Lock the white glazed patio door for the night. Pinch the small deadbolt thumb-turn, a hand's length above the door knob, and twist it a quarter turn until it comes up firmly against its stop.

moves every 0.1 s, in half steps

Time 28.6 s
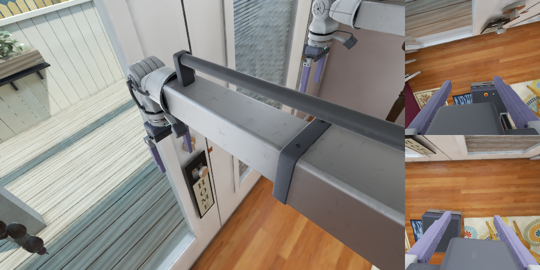C542 R579605417500600499575500566080e590542395 L467605346500600500575500566080e483542327

R502498499 L502498499500500500460
L498498497500498503460
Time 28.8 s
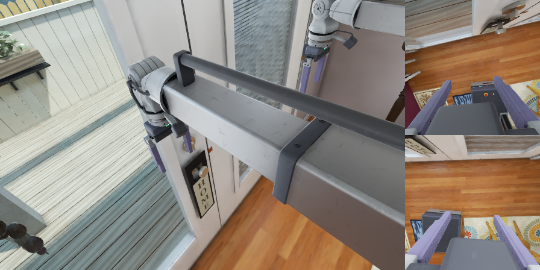C542 R579605417500600499575500566080e590542395 L467605346500600500575500566080e483542327

L492498496500494510460
L480496493500486520462
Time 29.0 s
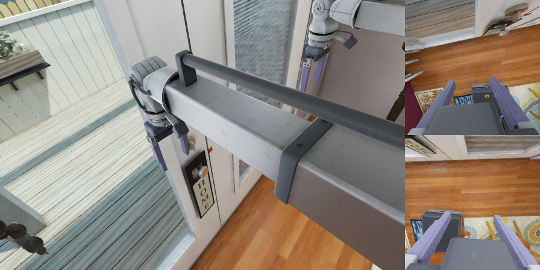C542 R579605417500600499575500566080e590542395 L466605346496600500573503568060e484542327

L470490490500480533500
L458480491503474543500
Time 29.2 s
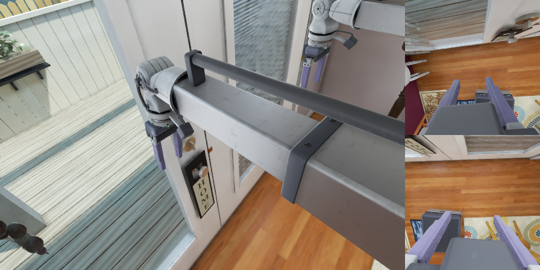C542 R579605417500600499575500566080e590542395 L463605345487599499568510572047e487542326

L454468492507472552500
L453454498512472559500
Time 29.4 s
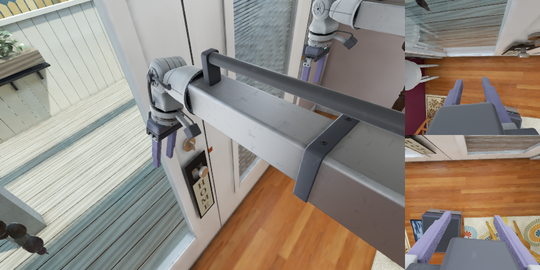C542 R579605417500600499575500566080e590542395 L457601344465594499555522581036e493542326

L455440504518476559500
L462428513523482560500
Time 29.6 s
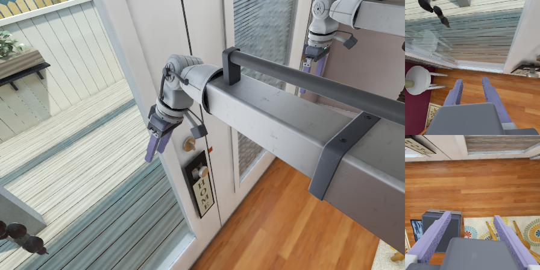C542 R579605417500600499575500566080e590542395 L453595345446584501543526586036e500542325

L471416522528488559500
L487408532531494557500
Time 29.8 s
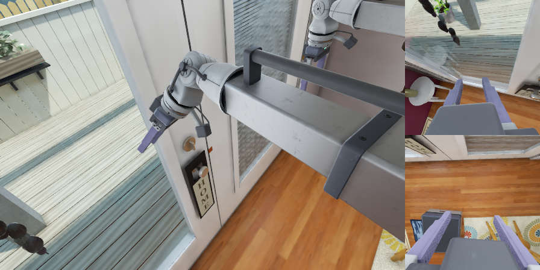C542 R579605417500600499575500566080e590542395 L450587348430571507535526590036e506542323

L500400540534500555500
L516398548536506551500
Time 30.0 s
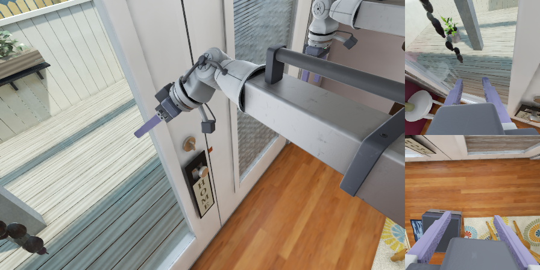C542 R579605417500600499575500566080e590542395 L450580351421560512531522592036e513542322

L530396555538514547500
L548396566537522542500
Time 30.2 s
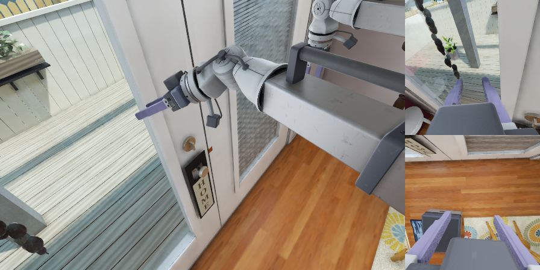C542 R579605417500600499575500566080e590542395 L453570357413544522532515594036e520542321

L564398572537526539500
L580404572534532535500
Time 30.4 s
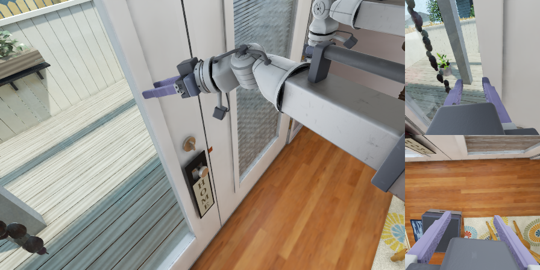C542 R579605417500600499575500566080e590542395 L461558366411524538540507591036e527542320

L593412573532536529500
L596426567527536522500
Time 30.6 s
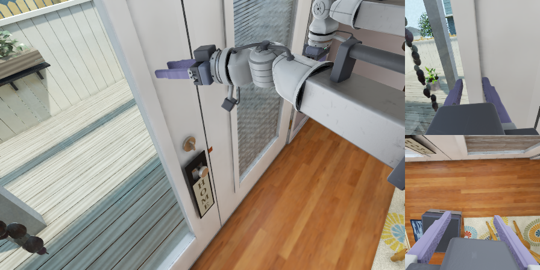C542 R579605418500600499575500566080e590542395 L468552372413514548549503587036e533542319

L593442560521534517500
L574460544514528512500
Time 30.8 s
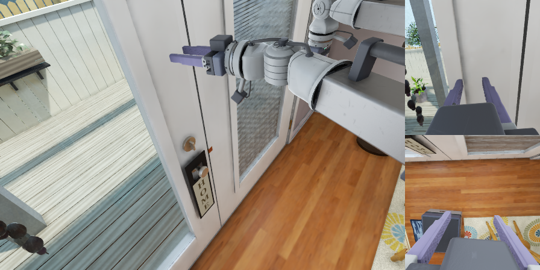C542 R579605417500600499575500566080e590542395 L478546378419505559559500581036e539542319

L552472528509520506500
L528484514505512504500
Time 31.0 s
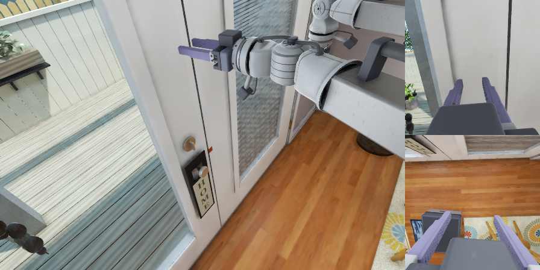C542 R579605417500600499575500566080e590542395 L483543381424501565565499576036e541542318

L514492505
hold
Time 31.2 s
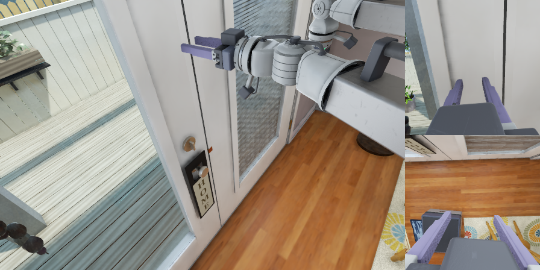C542 R579605417500600499575500566080e590542395 L485543382425500566566499575036e542542318

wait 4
L499496496
hold
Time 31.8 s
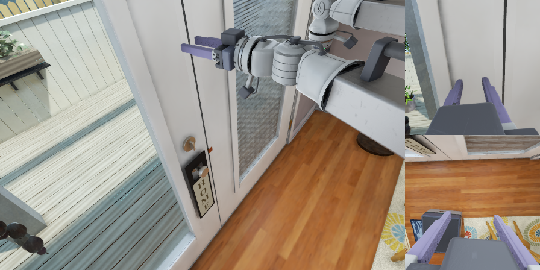C542 R579605417500600499575500566080e590542395 L485543382425500566566499575036e542542318

hold
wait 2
R500500497 L499500498
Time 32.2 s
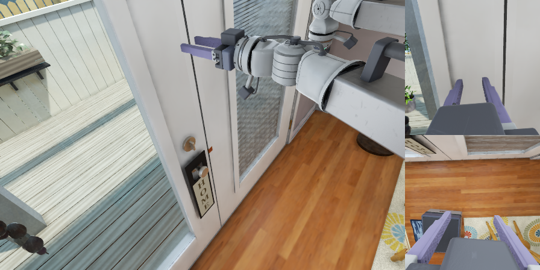C542 R579605417500600499575500566080e590542395 L485543382425500566566499575036e542542317

R500506497e500510500 L499508498e500510500
R499516498e500518500 L500516497e500518500
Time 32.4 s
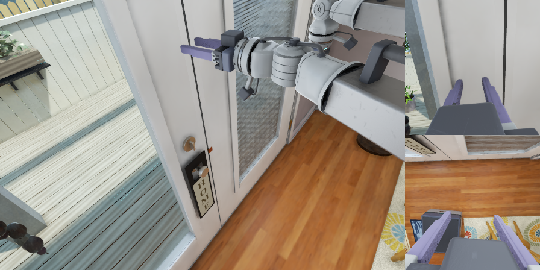C542 R579606417500600499575500566080e590543395 L485543382425500566566499575036e542543317

R500524500e500526500 L500522497e500526500
R500530500e500532500 L500528497e500532500
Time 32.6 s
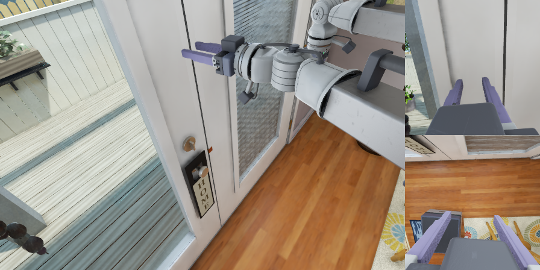C542 R579609417500600499575500566080e590545395 L485546382425500566566499575036e542545317

R500536497e500538500 L499536498e500538500
R500542497e500544500 L500542497e501544502
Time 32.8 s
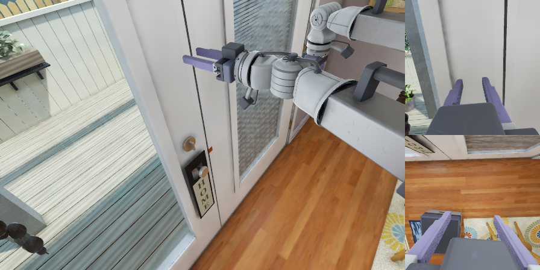C542 R579613417500600499575500566080e590549395 L485550382425500566566499575036e542549317

R500548497e500546500 L500548497e501546502
R500554500e500548500 L502554499e501548502
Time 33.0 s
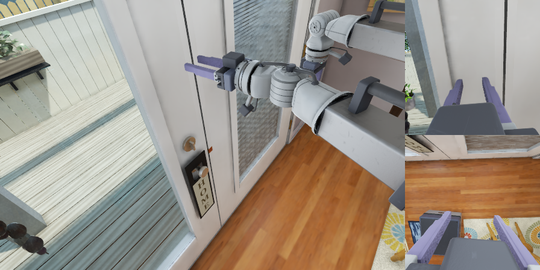C542 R579618417500600499575500566080e590554395 L485556382425500566566499575036e542554317

R500560500e500548500 L500558500e500548503
R499558498e500548500 L499556498e501548502
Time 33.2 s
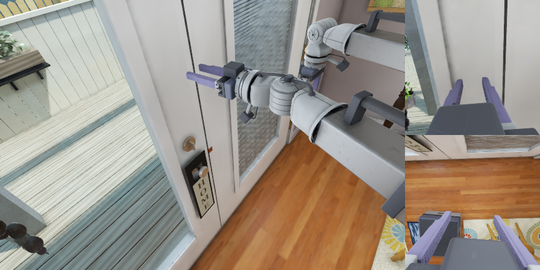C542 R579622418500600499575500566080e590559395 L485560382425501566566499575036e542559317

R500558497e500548500 L499552498e500548500
R500556497e500548500 L500548497e500548500
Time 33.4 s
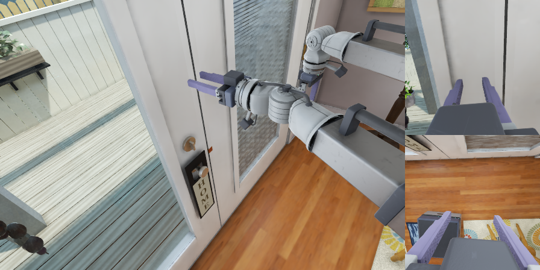C542 R579627417500600499575500566080e590564395 L485565382425502566566499575036e542564317

R502558499e500548500 L500550497e500548500
R500558500e500548500 L500550497e500548500
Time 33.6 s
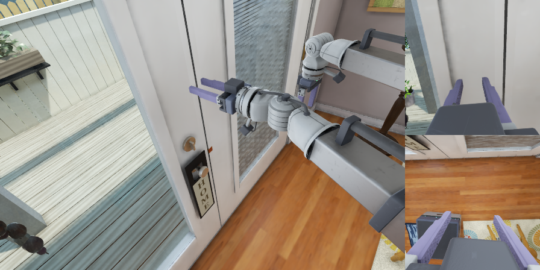C542 R579633417500600499575500566080e590569395 L485571382425502566566499575036e542569317

R499558498e500548500 L499550498e501548502
R499558498e500548500 L499548498e501548502
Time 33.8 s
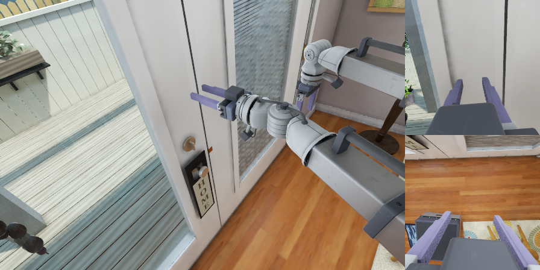C542 R579638417500600499575500566080e590574395 L485576382425502566566499575036e542574317

R500558497e500548500 L500550497e501548502
R502558499e500548500 L502550499e501548502
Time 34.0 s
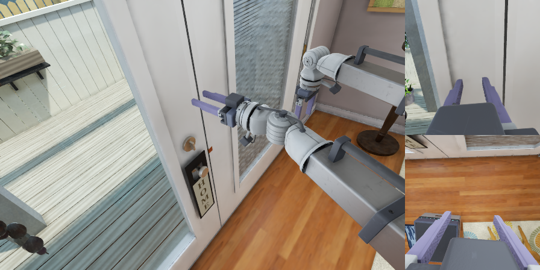C542 R579643417500600499575500566080e590579395 L485581382425502566566499575036e542579317

R502558499e500548500 L502552499e501548502
R500560500e500548500 L500552500e501548502
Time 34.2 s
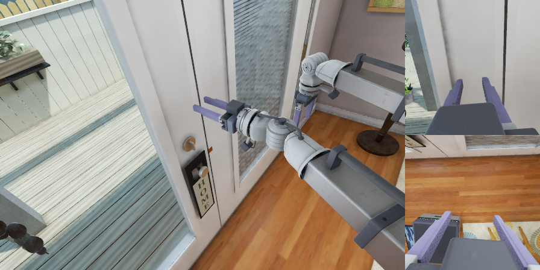C542 R579648417500600499575500566080e590584395 L485587382425502566566499575036e542584317

R499560498e500546500 L499552498e500546500
R499556498e500548500 L500548497e500548500
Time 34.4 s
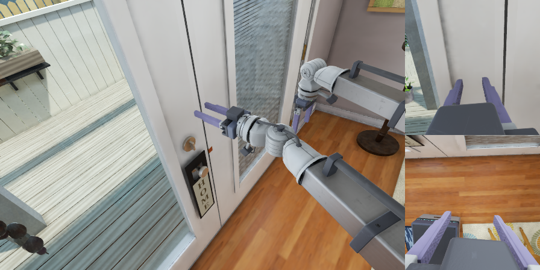C542 R579653417500600499575500566080e590589395 L485592382425502566566499575036e542589318

R499558498e500548500 L500548497e500548500
R502558499e500546500 L500548497e500546500
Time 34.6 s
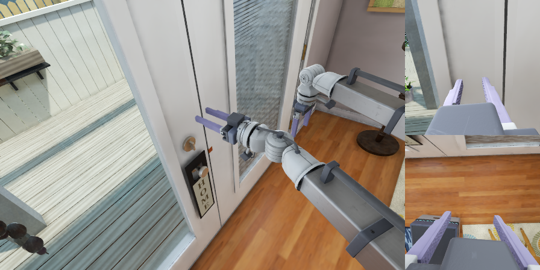C542 R579658417500600499575500566080e590594395 L485596382425502566566499575036e542594317

R502560499e500548500 L499552498e500548500
R500560497e500548500 L499552498e500548500
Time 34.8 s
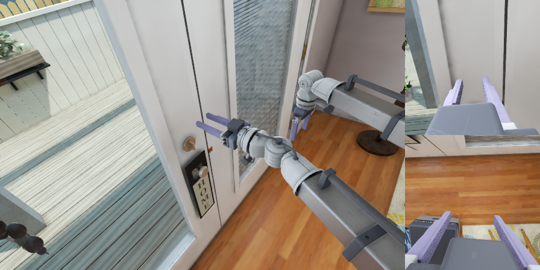C542 R579662417500600499575500566080e590599395 L485600382425502566566499575036e542599317

R499558498e500546500 L500550500e501546502
R499558498e500548500 L502550499e501548502
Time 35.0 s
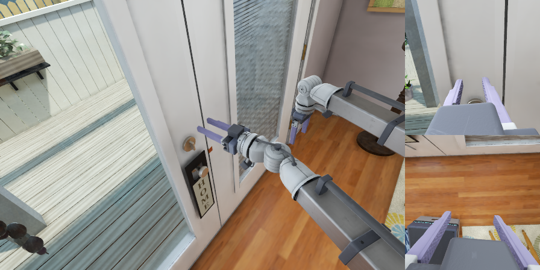C542 R579668417500600499575500566080e590604395 L485607382425502566566499575036e542604317

R500558500e500546500 L500548497e500546500
R500556500e500546500 L500548497e500546500
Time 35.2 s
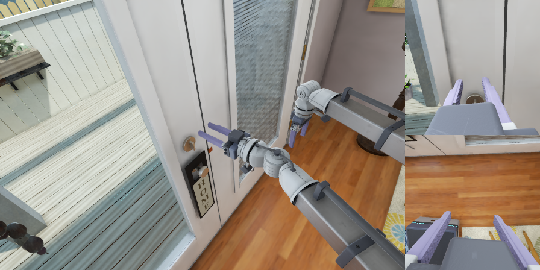C542 R579673417500600499575500566080e590609395 L485611382425502566566499575036e542609317

R502558499e500548500 L499550498e500548500
R500558497e502546499 L500550500e501546502
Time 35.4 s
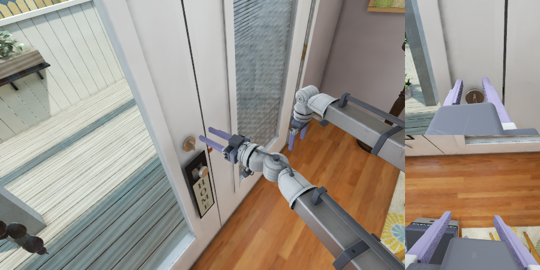C542 R579678417500600499575500566080e590614395 L485616382425502566566499575036e542614317

R500560497e500548500 L500552497e501548502
R499558498e500548500 L500550497e500548500
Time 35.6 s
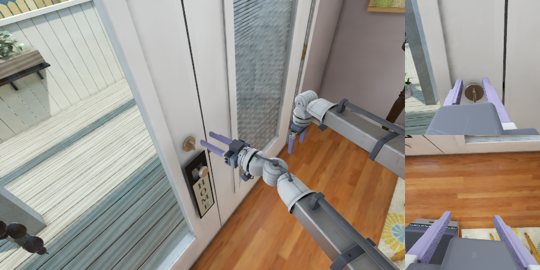C542 R579683417500600499575500566080e590619395 L485622382425502566566499575036e542619317

R500558500e500546500 L500550497e500546500
R500558500e500546500 L500548500e501546502
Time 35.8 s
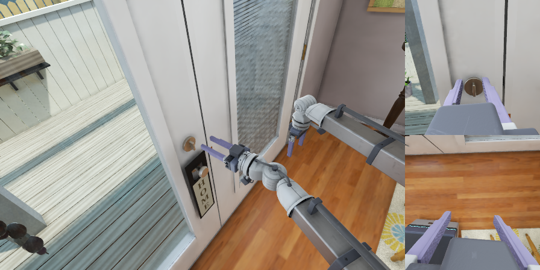C542 R579688417500600499575500566080e590624395 L485627382425502566566499575036e542624317

R500558500e500548500 L500548500e501548502
R499558498e500548500 L500548500e501548502
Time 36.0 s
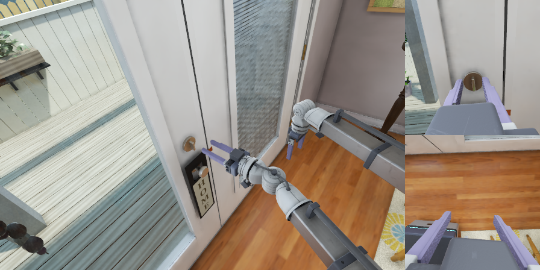C542 R579692417500600499575500566080e590629395 L485630382425501566566499575036e542629317

R500554497e500548500 L500546497e500548500
R500550497e502548499 L500542497e500548500
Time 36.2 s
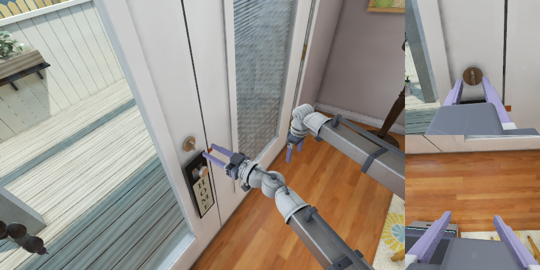C542 R579698417500600499575500566080e590634395 L485636382425501566566499575036e542634317

R502542499e500544500 L500534497e500544500
R500530500e500532500 L499526498e500532500
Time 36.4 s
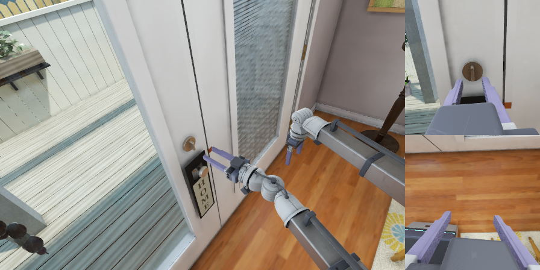C542 R579702417500600499575500566080e590639395 L485640382425500566566499575036e542639317

R500518500e500520500 L499518498e501520502
R500508500e500512500 L500510500e501512502
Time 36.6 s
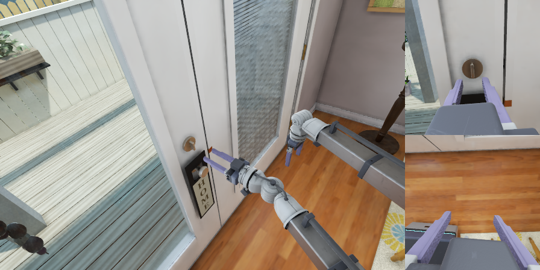C542 R579704417500600499575500566080e590641395 L485642382425500566566499575036e542641317

hold
hold
hold
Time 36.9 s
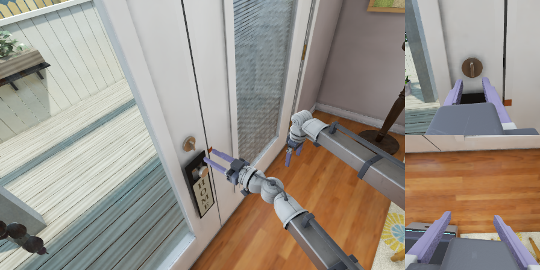C542 R579704417500600499575500566080e590642395 L485642382425500566566499575036e542642318

L488498507
L476498518
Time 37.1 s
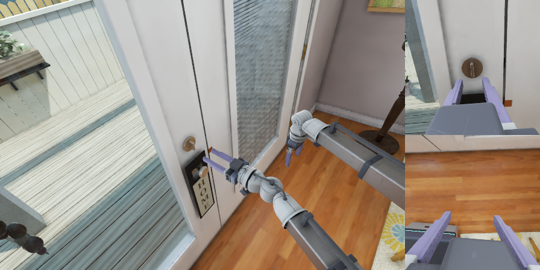C542 R579704417500600499575500566080e590642395 L484642383425500566566499575036e541642318

R499498498 L460498533
L453498541
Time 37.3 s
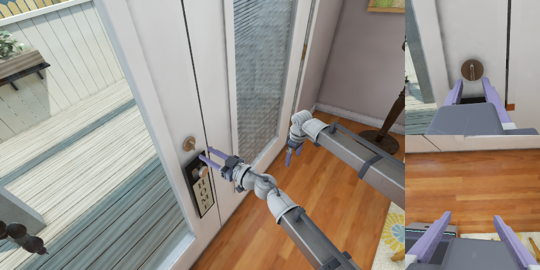C542 R579704417500600499575500566080e590642395 L481642386425500566566499575036e538642321

L449498542500498500500
L452498539
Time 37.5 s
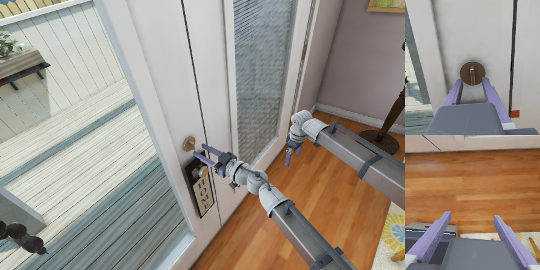C542 R579704417500600499575500566080e590642395 L474642391425500566566499575036e533642326

L461496532
L471496525498500501464
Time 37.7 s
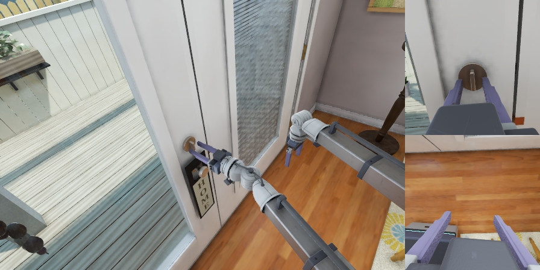C542 R579704417500600499575500566080e590642395 L470642395425500566566499575036e529642330

L481498515
L487498510500500500500
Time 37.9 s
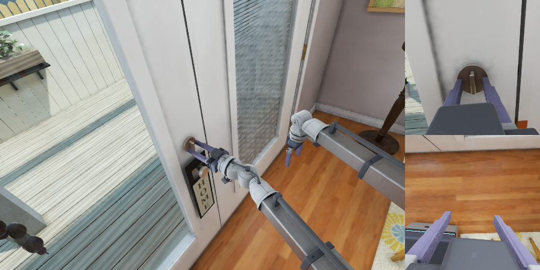C542 R579704417500600499575500566080e590642395 L469642396425500566566500575035e527642332

hold
L497496500
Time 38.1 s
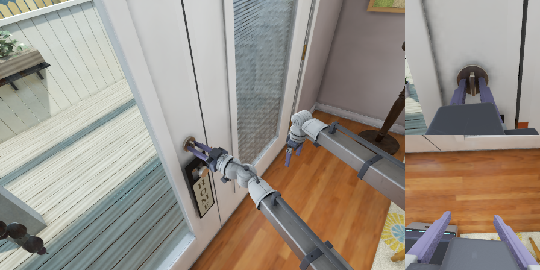C542 R579704417500600499575500566080e590642395 L468642397425500566566499575017e526642333

hold
hold
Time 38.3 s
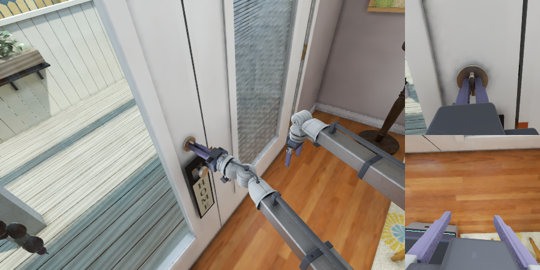C542 R579704417500600499575500566080e590642395 L468642397425500566566500575009e526642333

hold
hold
hold
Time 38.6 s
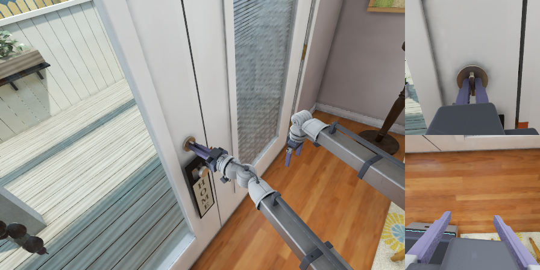C542 R579704417500600499575500566080e590642395 L468642397425500566566500575009e526642333

L499498498484500515500
L499498498464500532500
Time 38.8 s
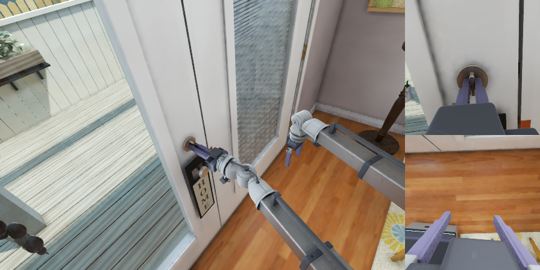C542 R579704417500600499575500566080e590642395 L468642397425500566566509575009e526642333

L499498498443500551500
L499498498430500563500
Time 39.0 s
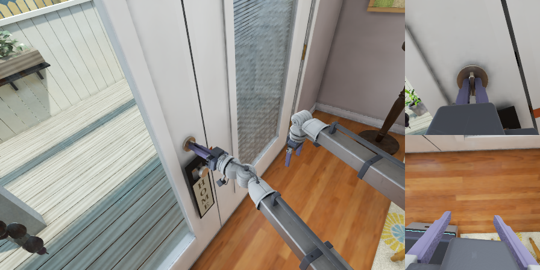C542 R579704417500600499575500566080e590642395 L468642397425500566562537570009e526642333

L499498498420500571500
L499498498419500572500
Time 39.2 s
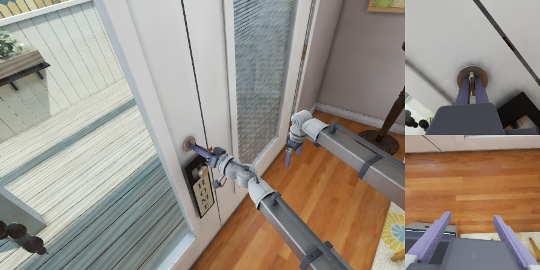C542 R579704417500600499575500566080e590642395 L468642397425500566549568555009e526642333

L499498498422500569500
L499498498430500563500
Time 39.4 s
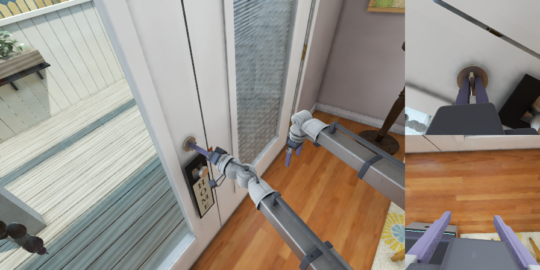C542 R579704417500600499575500566080e590642395 L468642397425500566535585539009e526642333

L499498498442500552500
L499498498453500544500
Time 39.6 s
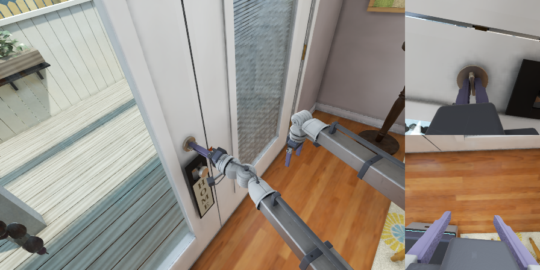C542 R579704417500600499575500566080e590642395 L468642397425500566514598515009e526642333

L499498498466500531500
L499498498476500521500
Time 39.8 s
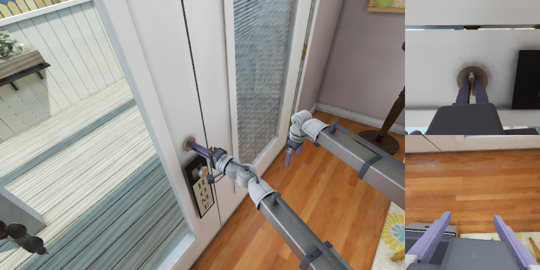C542 R579704417500600499575500566080e590642395 L468642397425500566504600504009e526642333

L499498498485500514500
L499498498490500510500
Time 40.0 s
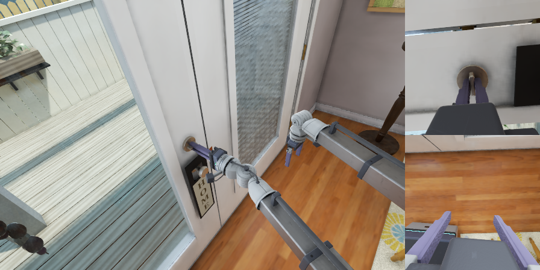C542 R579704417500600499575500566080e590642395 L468642397425500566500600500009e526642333

hold
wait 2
L499498498497500502515
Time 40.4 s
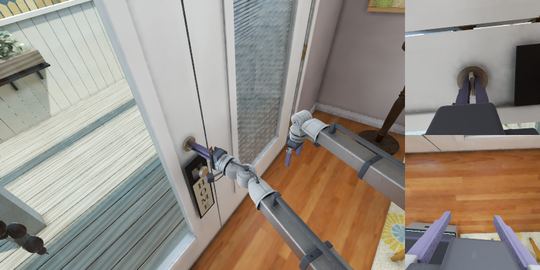C542 R579704417500600499575500566080e590642395 L468642397425500566500600499009e526642333

hold
hold
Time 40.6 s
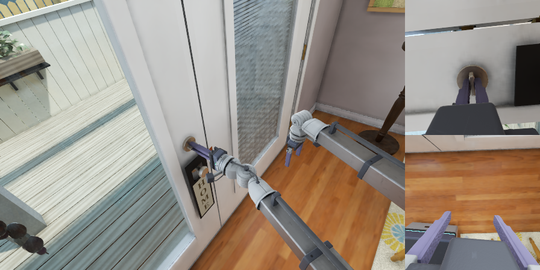C542 R579704417500600499575500566080e590642395 L468642397425500566499600499013e526642333

hold
hold
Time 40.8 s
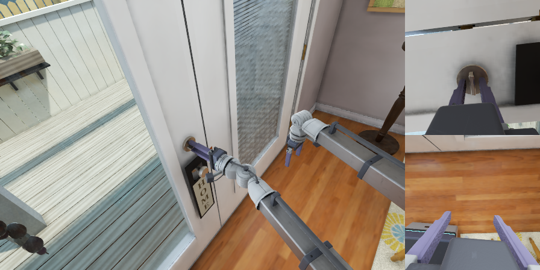C542 R579704417500600499575500566080e590642395 L468642397425500566499600498024e526642333

hold
L508496494500500500540
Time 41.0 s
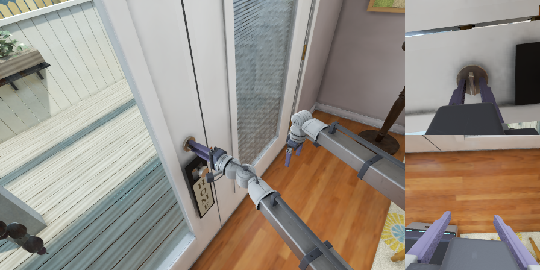C542 R579704417500600499575500566080e590642395 L468642397425500566499600498028e526642333

L516496485500500500540
L531496471500500500540
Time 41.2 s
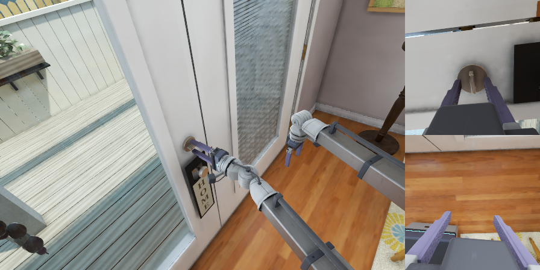C542 R579704417500600499575500566080e590642395 L469642396425500566498600498042e527642332

L544498459500500500538
L555498450
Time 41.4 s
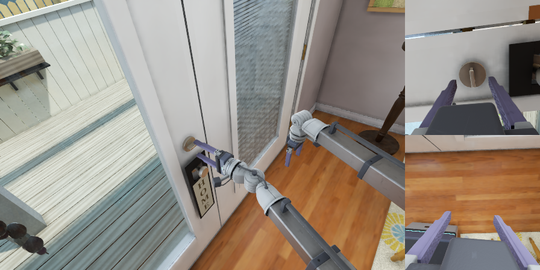C542 R579704417500600499575500566080e590642395 L475642391425500566498600498064e531642328

L558498448
L553498454
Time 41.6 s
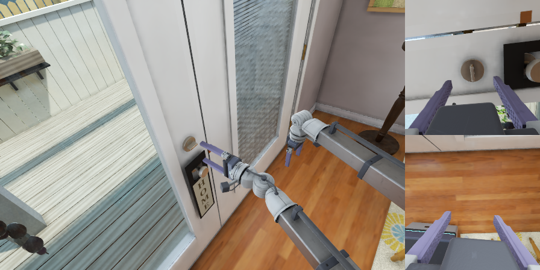C542 R579704417500600499575500566080e590642395 L481642385425500566498600498080e537642322

L539498465
L521498479
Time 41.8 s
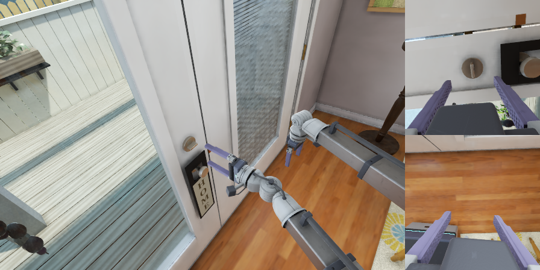C542 R579704417500600499575500566080e590642395 L484642382425500566499600498080e541642319

hold
hold
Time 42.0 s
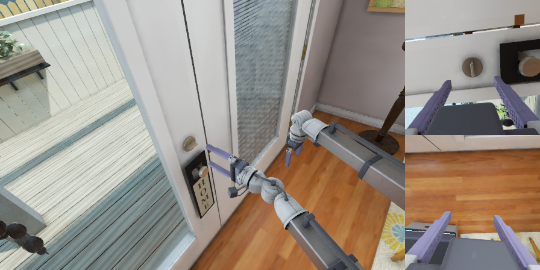C542 R579704417500600499575500566080e590642395 L485642382425500566499600498080e542642317

L500498500
hold
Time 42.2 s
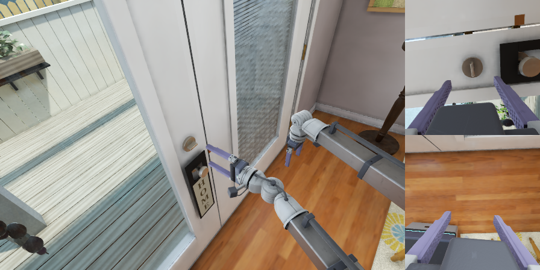C542 R579704417500600499575500566080e590642395 L485642382425500566499600498080e542642317

hold
hold
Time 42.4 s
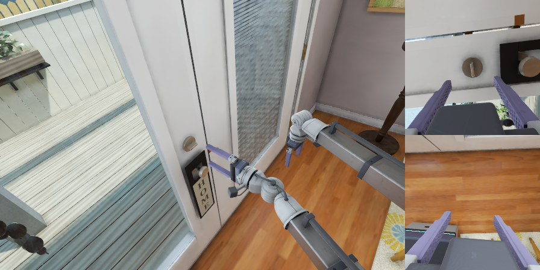C542 R579704417500600499575500566080e590642395 L485642382425500566499600498080e542642317

hold
L502498499
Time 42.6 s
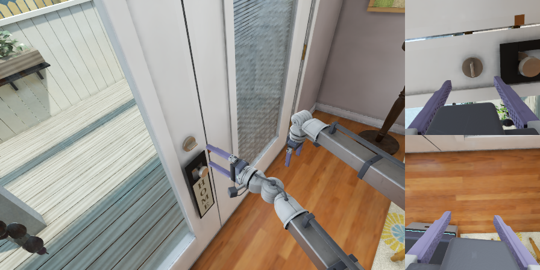C542 R579704417500600499575500566080e590642395 L485642382425500566499600498080e542642317

hold
hold
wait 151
done
